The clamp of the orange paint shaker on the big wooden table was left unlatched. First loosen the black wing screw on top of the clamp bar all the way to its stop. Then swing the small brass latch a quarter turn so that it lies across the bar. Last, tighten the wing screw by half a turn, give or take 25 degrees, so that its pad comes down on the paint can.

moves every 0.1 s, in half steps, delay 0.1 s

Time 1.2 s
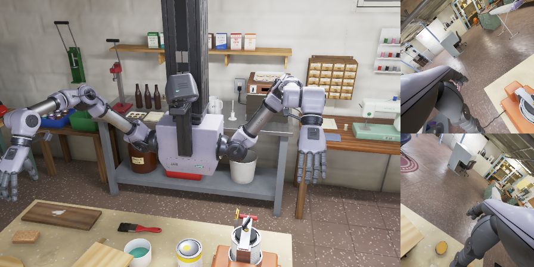C527 R346657473500600500477500403096t515488623i526605624m505606625r484606622l460602603e373617573 L574639461500600500523500597096t515512623i526395624m505394625r484394622l460398603e583609564

hold
B500501502
B498502508
B496505517
B495507526
B493510534
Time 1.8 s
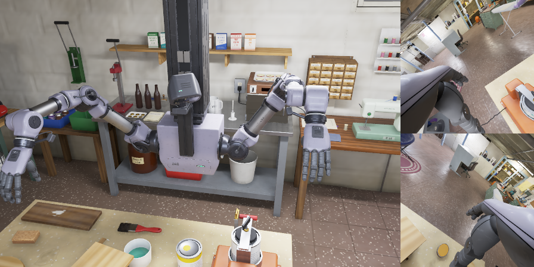C527 R352657469500600500480500402096t515488623i526605624m505606625r484606622l460602603e375617571 L580639465500600500520500598096t515512623i526395624m505394625r484394622l460398603e585609567

B492512541
B490513547
B488515554
B487517561
B486519567
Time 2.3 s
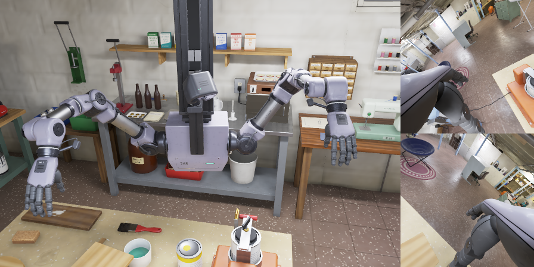C527 R383657452500600500498500400096t515488623i526605624m505606625r484606622l460602603e387617557 L609639488500600500502500600096t515512623i526395624m505394625r484394622l460398603e595609587

B485520571
B484520574
B483521577
B482522579
B482522582
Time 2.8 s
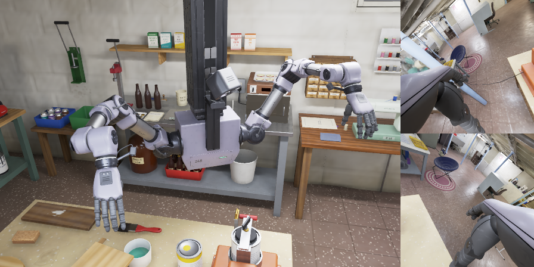C527 R439657436500600500526500403096t515488623i526605624m505606625r484606622l460602603e412617539 L645639534500600500474500597096t515512623i526395624m505394625r484394622l460398603e605609624

B482522581
B483522581
B483522580
B483521577
B483521576
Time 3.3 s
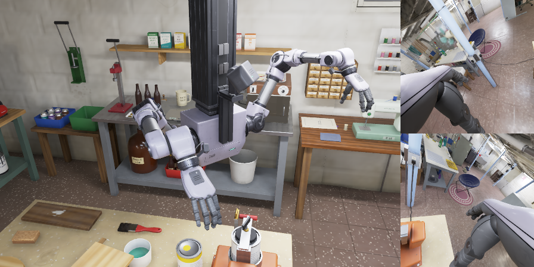C527 R502657437500600500554500416096t515488623i526605624m505606625r484606622l460602603e446617527 L669639594500600499446500584096t515512623i526395624m505394625r484394622l460398603e603609668

B484520572
B486518565
B487517562
B488515556
B490513549
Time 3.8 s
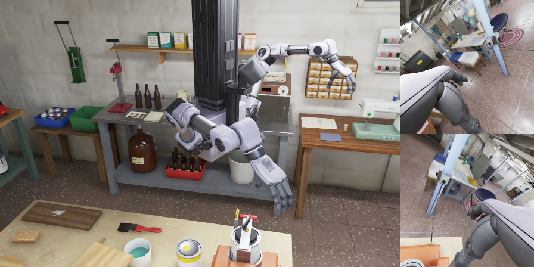C527 R553657454500600500574500433096t515488623i526605624m505606625r484606622l460602603e476617526 L673639648500600499426500567096t515512623i526395624m505394625r484394622l460398603e590609703

B492512542
B493510534
B494507526
B496505518
B498503510
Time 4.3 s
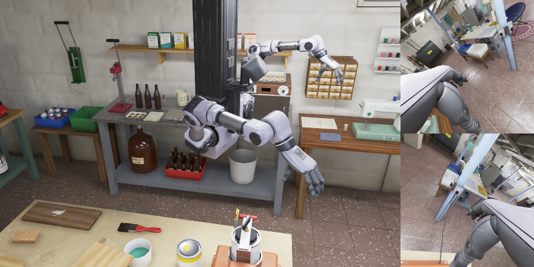C527 R577657467500600500582500443096t515488623i526605624m505606625r484606622l460602603e493617529 L670639676500600500418500557096t515512623i526395624m505394625r484394622l460398603e579609721

hold
hold
hold
hold
R488510504496488509500t500501500i500499500m500499500r500499500l500499501
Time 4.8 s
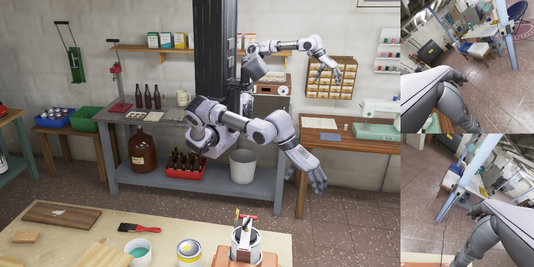C527 R579657469500600500583500444096t515488623i526605624m505606625r484606622l460602603e495617529 L670639678500600500417500556096t515512623i526395624m505394625r484394622l460398603e577609723

R473520509491474518500t500504501i500496501m500495500r500495500l501497502
R463528515486462525500t500508501i499493501m500492500r501492500l501494503
R453532518484450531500t500510501i499490501m500490500r501490500l502493504
R447536519482442534500t500511500i499489500m500489500r501490500l502492504
R442536519481434537500t500511500i499490500m500489500r501489500l502492503
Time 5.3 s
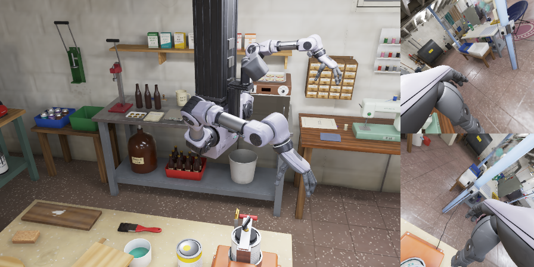C527 R569664472481597486595514474084t515498624i525595626m505597625r485596622l462595607e491617529 L670639678500600500417500556096t515512623i526395624m505394625r484394622l460398603e577609723

R440534520484430538500t500511500i499490500m500489500r501489500l502491502
R442532519486430537500t500511500i499490500m500489500r501489500l502491501
R448530516486430534500t500511500i499489500m500489500r501489500l502491499
R449528515488428533500t500511500i499490500m500489500r501489500
R452524516490426532500t500510500i499490500m500489500r501489500
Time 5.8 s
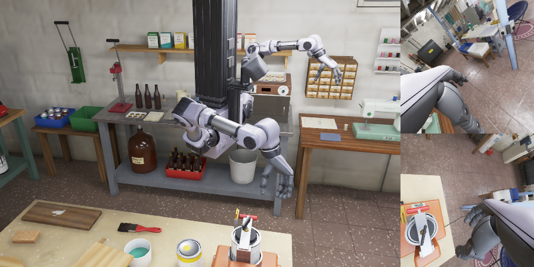C527 R553672475471584454583546531050t515514624i523579626m505579625r486579622l466577611e483618529 L670639678500600500417500556096t515512623i526395624m505394625r484394622l460398603e577609723

R455524517493426533500t500509500i499489500m500489500r501489500l501497499
R459522517493426531500t500509500i499494500m500495500r500495500l501494500
R461520516495426530500t500503500i499494500m500495500r500495500
R464520517495424530500t500503500m500497500l501495500
R468520517497426529500i500497499m500499499l501494500
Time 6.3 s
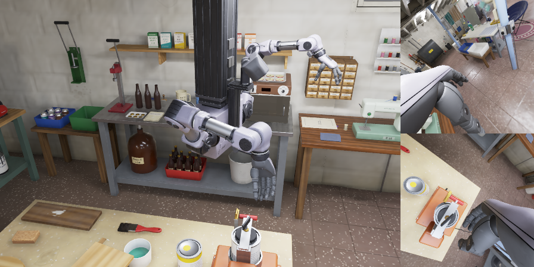C527 R542678479490573433529567568026t515526624i522567626m505567625r487567622l467571609e475619529 L670639678500600500417500556096t515512623i526395624m505394625r484394622l460398603e577609723

R469520518500424530500t500510498i500494498m500497499
R470518520501424529500t500502500i500500499m500499500l500499500
R473518521503424528500t500503499i500498500m500499500l500499500
R475518522505426527500t501507498i500497500m500498500
R478516523506432524500t500498501i500502501m500500501
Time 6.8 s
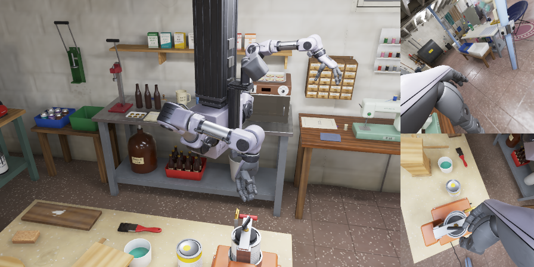C527 R535683485520575437460565564018t515531624i522563625m505565625r488565622l468567609e468622529 L670639678500600500417500556096t515512623i526395624m505394625r484394622l460398603e577609723

R481514519505440522500
R485510515505454518500m500501500
R490508512504468512500i500501500
R495506507502480508500
R497502504502492504500
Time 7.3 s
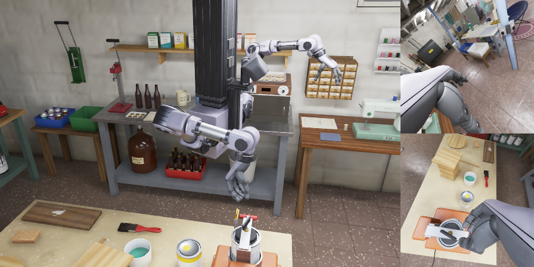C527 R532687490533581452426554540021t515529625i522565625m505565625r488565622l468566609e464624529 L670639678500600500417500556096t515512623i526395624m505394625r484394622l460398603e577609723

R498500501501498502500
hold
hold
R502510478514498504500
R506520456528496510500
R508526446536494513500
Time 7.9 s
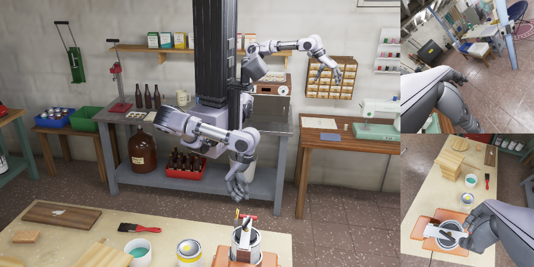C527 R531688489532584457423550540021t515529625i522565625m505565625r488565622l468566609e465624528 L670639678500600500417500556096t515512623i526395624m505394625r484394622l460398603e577609723

R509530443537494514500
R506540452530494514500
R505546466521496509500t500503499i500498500m500499500r500498500l500499500
R504546482511498503500t500507499i500495500m500495500r500495500l501495500
R502540495t500506500r500495500
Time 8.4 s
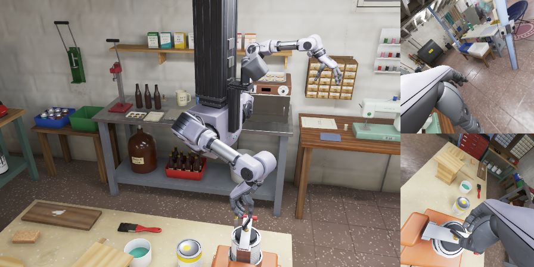C527 R533698477523596486416527548020t515529625i522564625m505565625r488565622l468566609e483629519 L670639678500600500417500556096t515512623i526395624m505394625r484394622l460398603e577609723

R500532500i500495500m500495500r500494500l501495500
R500524500t500503500i500495500m500495500r500494500l501495500
R500514500t500499500i500495500m500495500r501494500l501495500
Ri499495500m500495500r501494500l501495500
Ri500500499m500495500r500495500l501495500
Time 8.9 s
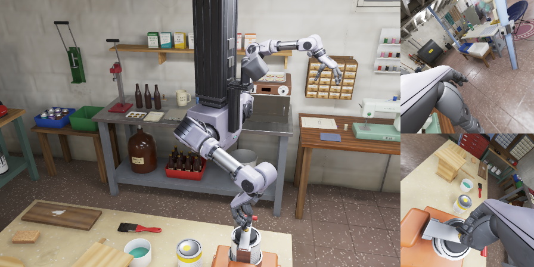C527 R533706476523597487416526548007t515535625i521557626m505557625r488556622l470558609e484632517 L670639678500600500417500556096t515512623i526395624m505394625r484394622l460398603e577609723

Ri500501500m500495500l501496500
R500500500500498500500t501515495i499493497m500498498r500497500l501496500
R501500497500484500500t503529488i499485494m500496496
R501500497500468500500t505537482i498480492m500492495r500494497
R503498496500456500500i498481491m500491495r501493497
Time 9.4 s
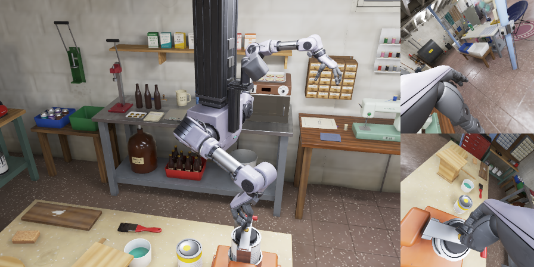C527 R533706476523597488414526544004t515535624i521555625m505554625r489551623l471552609e484632517 L670639678500600500417500556096t515512623i526395624m505394625r484394622l460398603e577609723

R503498496500448500500t504533484i498480491
R503500496500440500500t504533483
R503500496500438500500m500492496r500495498
R504500495499438498500
R505500497499436498500
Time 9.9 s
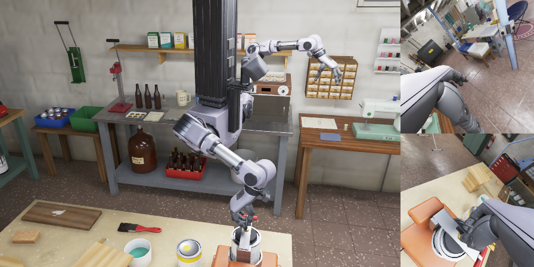C527 R534706475525597501403525497003t516536624i521555625m505553624r489550622l471551609e483629519 L670639678500600500417500556096t515512623i526395624m505394625r484394622l460398603e577609723

R505500497500434500500
R506500499500434500500
R506500499501436497500
R504500500502436499500
R505500502500438500500
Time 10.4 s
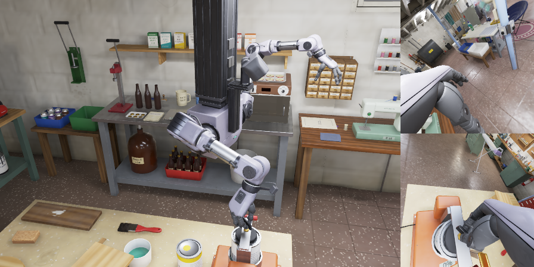C527 R535706475520597515423526442003t516537624i521555625m505553624r489550622l471551609e477629520 L670639678500600500417500556096t515512623i526395624m505394625r484394622l460398603e577609723

R505500502500436500500
R505500502502438499500i498479490r500496498
R505500504502440499500
R505500504502446499500
R505500504502450499500
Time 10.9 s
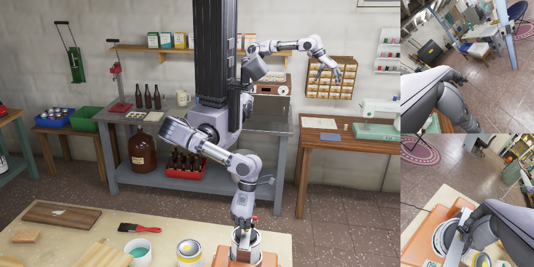C527 R535706475508597524468525409003t516537624i521555626m505553625r489550622l471551609e468632520 L670639678500600500417500556096t515512623i526395624m505394625r484394622l460398603e577609723

R503500505502460499500
R502500504502470499500
R502500504502484499500
Rt503532484i498478489m500493496r500496498
hold
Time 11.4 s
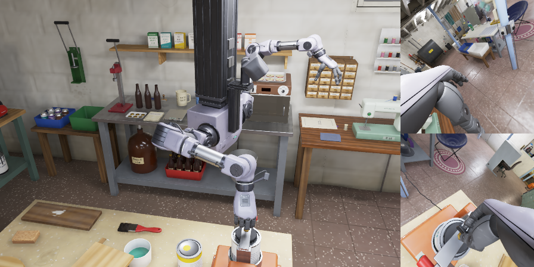C527 R536706476500597525500525403003t516537624i521556626m505553625r489549622l471551609e462637519 L670639678500600500417500556096t515512623i526395624m505394625r484394622l460398603e577609723

hold
R499500503502504499500t501517494i499488496m500496499r500498499
R499498503502508499500t501500500i500500501m500500501r500500501
R499498503504510500500t500499500i500501500m500501500r500501500l500501500
R501500502504508500500
R501500502502508499500t500500499i500500499m500500499r500501499l500502500
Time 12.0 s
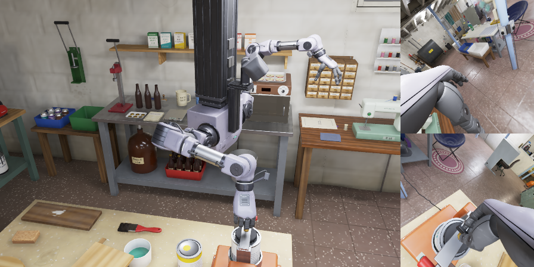C527 R536705476501597525496525403006t517535624i521558627m505555626r489551623l471551609e463637519 L670639678500600500417500556096t515512623i526395624m505394625r484394622l460398603e577609723

R498496501500508500500t500499499i500500499m500501499l500502500
R498484501500510500500t500495499i500504499m500505499r500505500l499505500
R498470501500516500500t499492500i501508499m500510499r499510499l499507500
R494462505500530500500t499494501m500508500r499515499l498510500
R489460513500546500500t499498501i500503500m500504501r499509500
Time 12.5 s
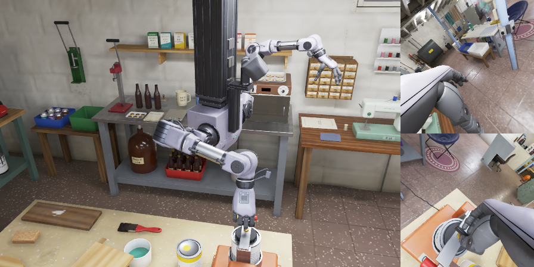C527 R536702476504597525488526404016t516531623i522562625m505561624r488556622l470556609e464634521 L670639678500600500417500556096t515512623i526395624m505394625r484394622l460398603e577609723

R483474523503560501500l499507500
R479488529503572501500
R478496536500578500500
R479498538500578500500
R480502540501578502500
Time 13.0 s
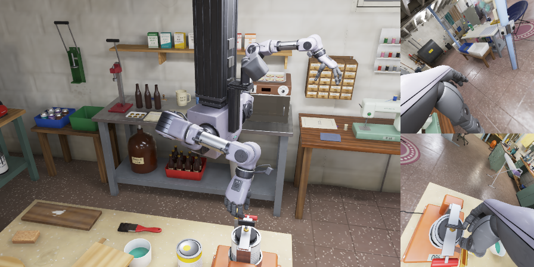C527 R532696482517597519437526427021t515529624i522565625m505565625r488566622l468566609e467628524 L670639678500600500417500556096t515512623i526395624m505394625r484394622l460398603e577609723

R483504541501578502500
R486508541500578500500
R489514540502574499500
R494526535503570501500
R496536527503562501500t500502500i500499500m500498500r500498500l500498500
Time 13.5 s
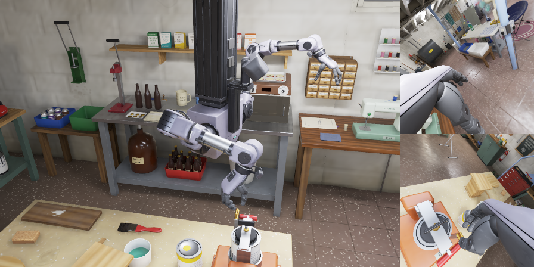C527 R528697493526597503404526487021t515529624i522565625m505565625r488566622l468566609e468627524 L670639678500600500417500556096t515512623i526395624m505394625r484394622l460398603e577609723

R498540517500542500500t500505500i500496500m500495500r500495500l501495500
R499540507500520500500r500495500
R500534500500510500500t500504500i500496500m500495500r500494500l501495500
R502524499500506500500t500504500i500496500m500495500r500494500l501495500
R500512500i500496500m500495500r501494500l501495500
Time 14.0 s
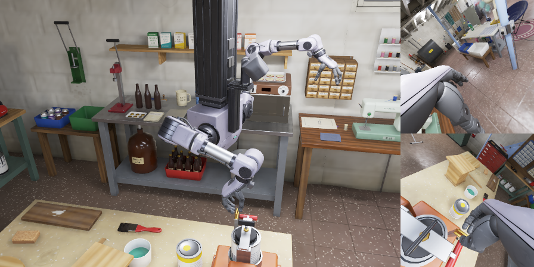C527 R527707496525597494406526521012t515533624i522561625m505560625r488560622l469561609e469632520 L670639678500600500417500556096t515512623i526395624m505394625r484394622l460398603e577609723

R500504500t500504500i500496500m500495500r501494500l501495500
Rt500504500i500496500m500495500r500495500l501495500
Rt500499500i500495500m500500499l501496500
R500500500500504500500i500495500m500501499
R503502501500518500500t500502499i500498500m500498499r500499500l500498500
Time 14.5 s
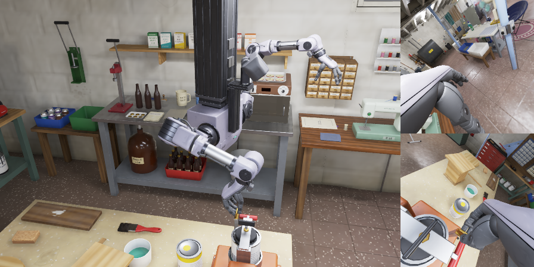C527 R527709496525597494406526522005t515536625i521555625m505555626r489552622l471553609e469633520 L670639678500600500417500556096t515512623i526395624m505394625r484394622l460398603e577609723

R504502500502534499500t501517495i500495498m500494499r500497500l501497500
R506500499500550500500t503529488i499488494m500491497
R506500499500560500500t505537481i499483491m500487494
R506500499499564498500t506535482m500486493
R506500499499568498500t505527488i499487494m500489495
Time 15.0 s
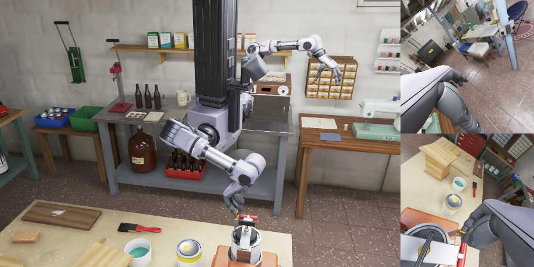C527 R528709496521597486419525554002t514538624i521553625m505556626r489549622l471550610e471634518 L670639678500600500417500556096t515512623i526395624m505394625r484394622l460398603e577609723

R507500496500570500500t502509497i500496498m500496498
R507500496500570500500t500499500i500501500m500501500r500501500l500501500
R506500495497568499500t500499500
R505500493497568499500t500499500i500501500r500502500l500502500
R505500493499570498500t501499500i500501500m500499499r500502500l500502500
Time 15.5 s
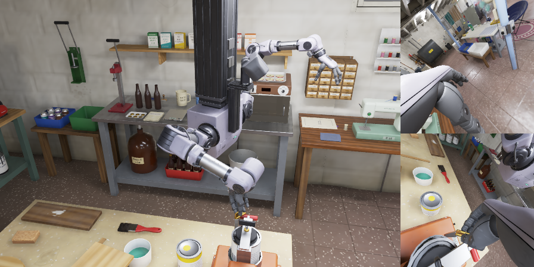C527 R529709495508597476468525591006t513537624i521555625m505560627r489549622l471550609e468640516 L670639678500600500417500556096t515512623i526395624m505394625r484394622l460398603e577609723

R504502491499570498500t501497500i500503500m500500499r500504500l499504500
R503502492500564500500t501496500i500504500m500501499r500504500l499504500
R502502490500560500500t500497500m500500499
R499502485500548500500t500499500
R497502481497536499500r500501500
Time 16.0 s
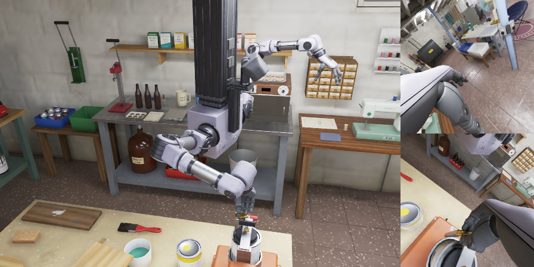C527 R530709493492597476528525593014t514533624i522559625m505564627r489554622l470555609e460648514 L670639678500600500417500556096t515512623i526395624m505394625r484394622l460398603e577609723

R495502478497528499500m500497499
R494502476498522501500i500498500m500495499
R493504474496512502500m500492498
R494506471496506500500i499493499m500487498
R496508471i499491498m500484497
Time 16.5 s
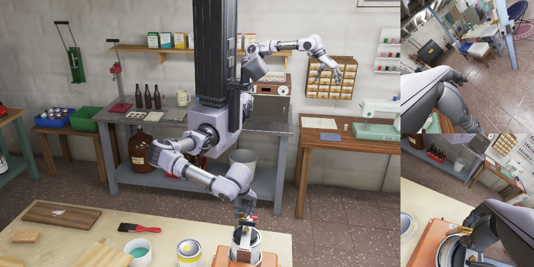C527 R529708491487597480549524584021t514533624i522566627m505572628r489555622l470555609e457653514 L670639678500600500417500556096t515512623i526395624m505394625r484394622l460398603e577609723

R495508469i499488497m500480496
Ri499485496m500477495
Ri498482495m500474494
Ri498480494m500471492
Ri498478493m500468491
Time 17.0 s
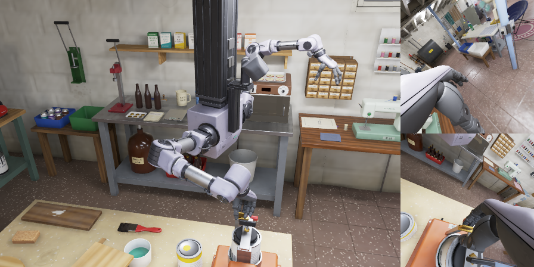C527 R528708490488598482549522585025t514533624i522569627m505576629r489555622l470555609e458653514 L670639678500600500417500556096t515512623i526395624m505394625r484394622l460398603e577609723

Ri498477492m500466489
R494510467i498476491m500465488
R492510463i498475491m500465487
Ri498473490m500464486
Ri498472490
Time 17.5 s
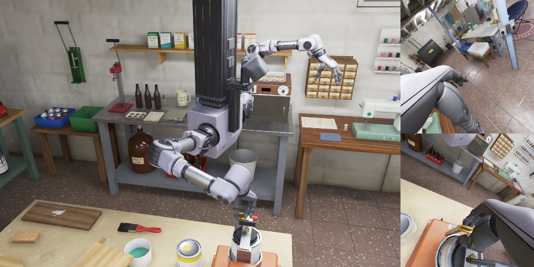C527 R528708490488598483549521585023t514533624i522568627m505573629r489555622l470555609e458653514 L670639679500600500417500556096t515512623i526395624m505394625r484394622l460398603e577609723

Ri498470489
Ri497469488m500464485
R493508465i497467487m500463485
R496508475488500502500i497466486m500463484
R498506488488496502500i497465485
R499498498488492504500i497467484m500466484
R501484502490486503500t500499500i498473486m500472485r500503500l499503500
R500460500492476502500t500496500i499481488m500478485r499508500l499505500
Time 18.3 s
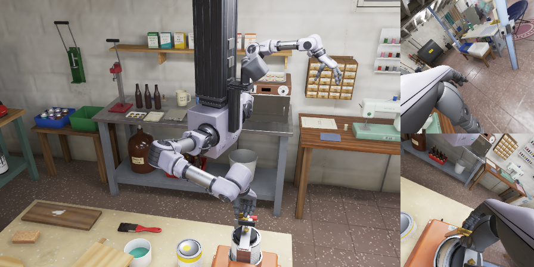C527 R529709492489597480545523586012t514533624i521557625m505562627r489555622l470555609e457653514 L670639678500600500417500556096t515512623i526395624m505394625r484394622l460398603e577609723

R499444494494462501500t501496500i499487491m500483487r499510500l498510500
R498450488496440500500i500499498m500487489
R499468494498420501500i502519509m500514507
R498482492500412500500i502521509m500520510
R499488489500408500500i501517507m500517509
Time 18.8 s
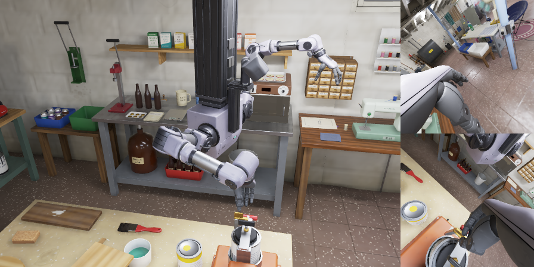C527 R529698492499597474502526597002t515529624i521547618m505545615r488565622l468565609e465639517 L670639678500600500417500556096t515512623i526395624m505394625r484394622l460398603e577609723

R500494487500408500500i501509503m500511505
R499494485500406500500
R498496483498408501500
R500498479498408501500
R501500477500408500500
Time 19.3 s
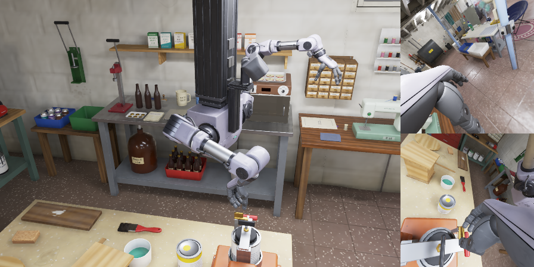C527 R530696488520596483428526564021t515529624i522565625m505565625r488565622l468566609e474629521 L670639678500600500417500556096t515512623i526395624m505394625r484394622l460398603e577609723

R503500476500408500500
R506498477500406500500
R508498476500408500500
R509500475498408501500
R512502476498408501500
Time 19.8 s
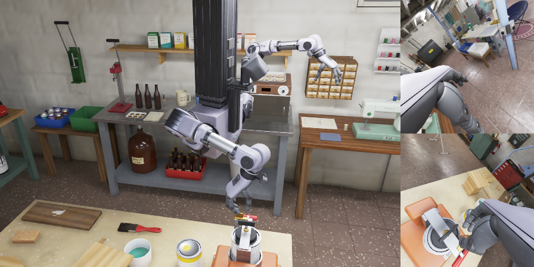C527 R531695482526596504405526485021t515529624i522565625m505565625r488565622l468566609e476625523 L670639678500600500417500556096t515512623i526395624m505394625r484394622l460398603e577609723

R513504477500410500500
R514506479500410500500
R516510483500412500500
R517516484500414500500t500502500i500499500m500499500r500498500l500498500
R511528490499436498500t500505500i500496500m500496500r501494500l501495500
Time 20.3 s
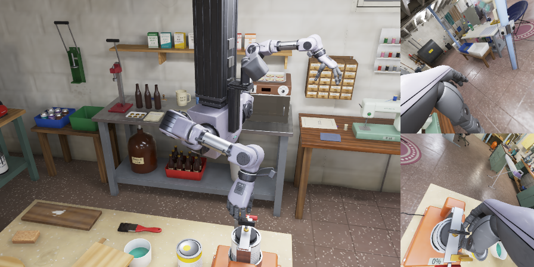C527 R534697477513597522450526417021t515529624i522565625m505565625r488565622l468566609e470628523 L670639678500600500417500556096t515512623i526395624m505394625r484394622l460398603e577609723

R505538497499460498500l501495500
R503536501500480500500t500504500i500495500m500496500r501494500l501495500
R503526501500490500500t500504500i500495500m500495500r501494500l501495500
R500516500i500495500r501494500l501495500
Rt500504500i500495500m500495500r501494500l501494500
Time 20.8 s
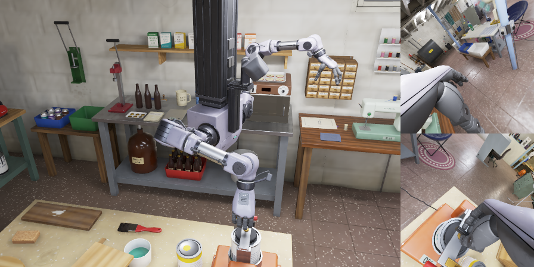C527 R536705476504597525483526405010t515534624i522559625m505560625r488557622l469559609e465634520 L670639678500600500417500556096t515512623i526395624m505394625r484394622l460398603e577609723

R500500500t500499500i500500499m500495500l501495500
Ri500501500m500495500r500499499
R501500502500504500500t501509497i500495498m500499499r500496498
R498500501500518500500t502524491i499487496m500496497r500495498l500499500
R498500501500534500500t504534484i498481492m500492495r500495498
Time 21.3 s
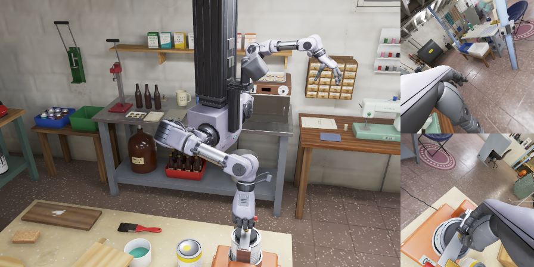C527 R536706476505597525482526405007t515535624i521557625m505555626r489554622l471553610e465635520 L670639678500600500417500556096t515512623i526395624m505394625r484394622l460398603e577609723

R497500499500548500500t505535482i498481492m500491495r500494497
R496500500500556500500m500490495r501493497
R496500500502562499500
R496500500502564499500t505534483
R496500500500566500500
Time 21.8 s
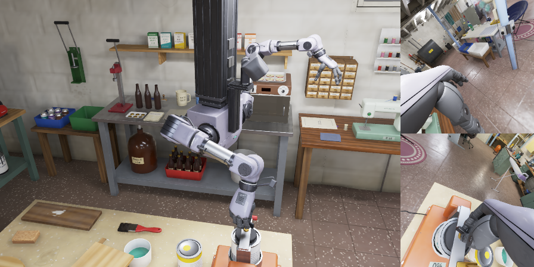C527 R535706475516597520443526422003t515537624i521555625m505556625r489554622l471552610e473630520 L670639678500600500417500556096t515512623i526395624m505394625r484394622l460398603e577609723

R496500500500566500500
R495500503502568499500
R495500503502568499500
R497500504502568499500
R497500504500570500500
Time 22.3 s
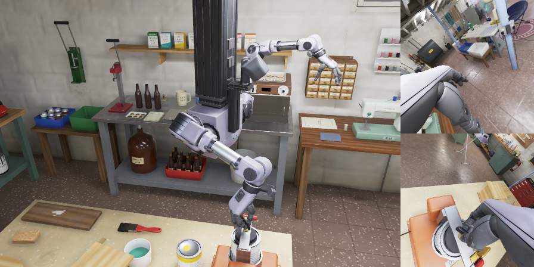C527 R534706475525597507408526471003t515537624i521555625m505556625r489553622l471552610e481628520 L670639678500600500417500556096t515512623i526395624m505394625r484394622l460398603e577609723

R496500505500570500500
R497500504502568499500
R498500505502568499500
R498500505500568500500
R498500505499568498500
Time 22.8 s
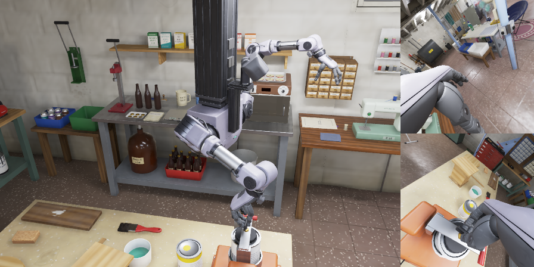C527 R533706476524597491409525533003t515537624i521555625m505556625r489553622l471552610e485631517 L670639678500600500417500556096t515512623i526395624m505394625r484394622l460398603e577609723

R500500504499568498500
R501500506499568498500
R501500506500566500500
R503500505500566500500
R503500505499564498500
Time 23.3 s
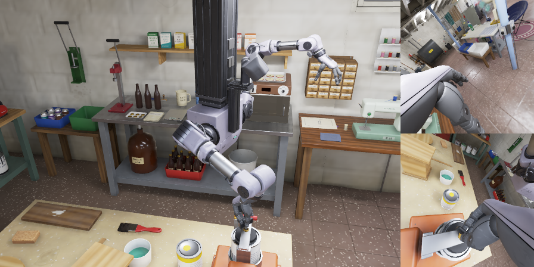C527 R533706477513597478448525582003t515537624i521555625m505555625r489553622l471552610e483635515 L670639678500600500417500556096t515512623i526395624m505394625r484394622l460398603e577609723

R502500504499562498500
R502500504499562498500
R504500503499558498500
R504500503500554500500
R504500503500544500500
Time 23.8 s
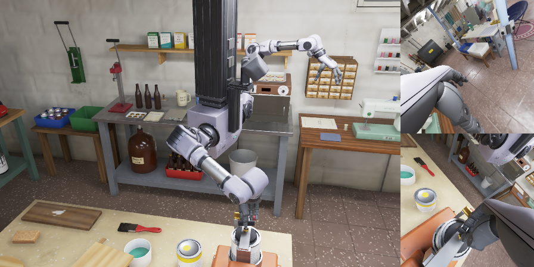C527 R533706477500597475503525597003t515537624i521555625m505555625r489553622l471552610e477639514 L670639678500600500417500556096t515512623i526395624m505394625r484394622l460398603e577609723

R501500502498532501500
R501500502498518501500
hold
hold
R498498501t504526489i499486494m500493496r500496498
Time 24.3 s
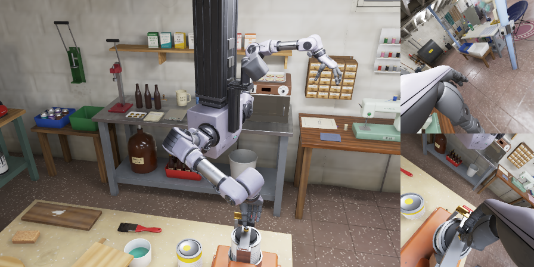C527 R533706478493597475527526593003t515537624i521555625m505555625r489553622l471552610e474641513 L670639678500600500417500556096t515512623i526395624m505394625r484394622l460398603e577609723

Rt501509497i500495498m500498499r500499499
R500496500t500499500i500501500m500501500r500501500
Rl500501500
R500494500i500501500m500501500r500501500l500502500
R500492500t500500499m500501500r500501500
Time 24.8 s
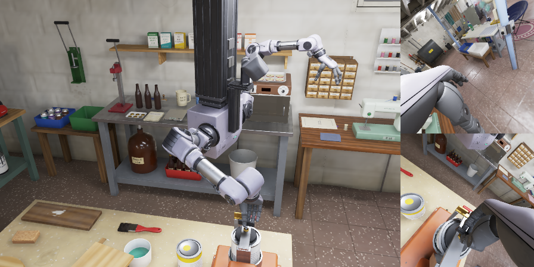C527 R533705478493597475527526593007t515535624i521557626m505557625r489554622l471552610e473640514 L670639678500600500417500556096t515512623i526395624m505394625r484394622l460398603e577609723

R500482500t500498500i500502500m500503500r500503500l499504500
R500468500t500494500i501507500m500507500r499508500l498507500
R499452503499500498500t500491500i501510500m500510500r499511499l498511500
R497444508496498497500t500490500i501511500m500511500r499513500l497514500
R495436521491498491500t500490500i501511500m500511500r499512500
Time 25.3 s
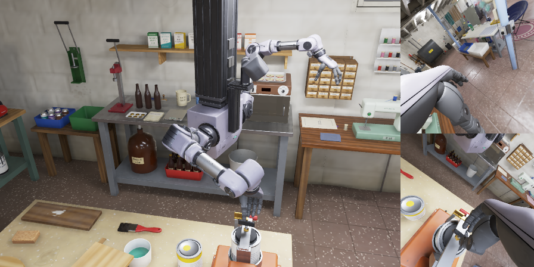C527 R533697478493596474527526593023t515528624i522565625m505565625r488564622l469562610e473638515 L670639678500600500417500556096t515512623i526395624m505394625r484394622l460398603e577609723

R491434534485498485500t500491500i501510500m500510500r499511500l497512500
R488436542480498483500l498509500
R488442547479498482500
R487444548478496480500
R488448547479496482500
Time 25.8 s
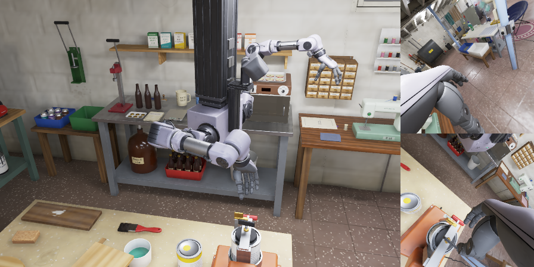C527 R531679488508591458530538588044t515517624i523577626m505577625r487577622l466577610e458637522 L670639678500600500417500556096t515512623i526395624m505394625r484394622l460398603e577609723

R490452541482498482500
R491456539483498484500
R494474523491498491500
hold
R500500500
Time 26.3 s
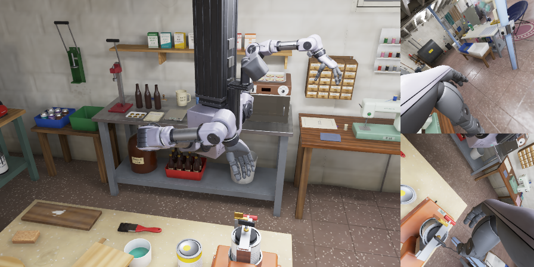C527 R529668497520582446533546582045t515517624i523577626m505577625r487577622l466578610e446642526 L670639678500600500417500556096t515512623i526395624m505394625r484394622l460398603e577609723

hold
hold
hold
hold
hold
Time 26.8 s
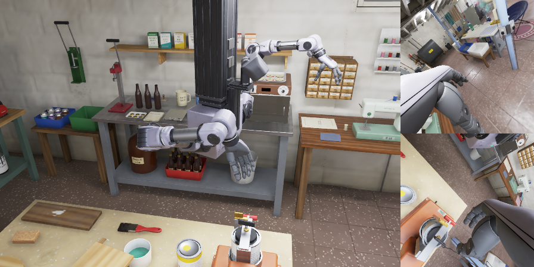C527 R529669497520582446533546583045t515517624i523577626m505577625r487577622l466578610e446642526 L670639678500600500417500556096t515512623i526395624m505394625r484394622l460398603e577609723

hold
hold
hold
hold
hold
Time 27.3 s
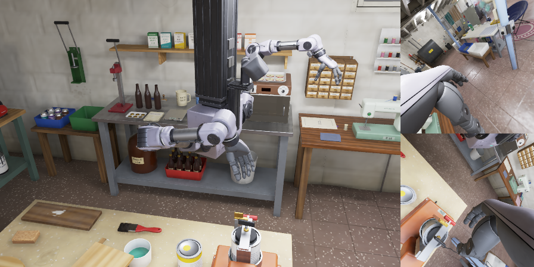C527 R529669497520582447533546583045t515517624i523577626m505577625r487577622l466578610e446642526 L670639678500600500417500556096t515512623i526395624m505394625r484394622l460398603e577609723

done
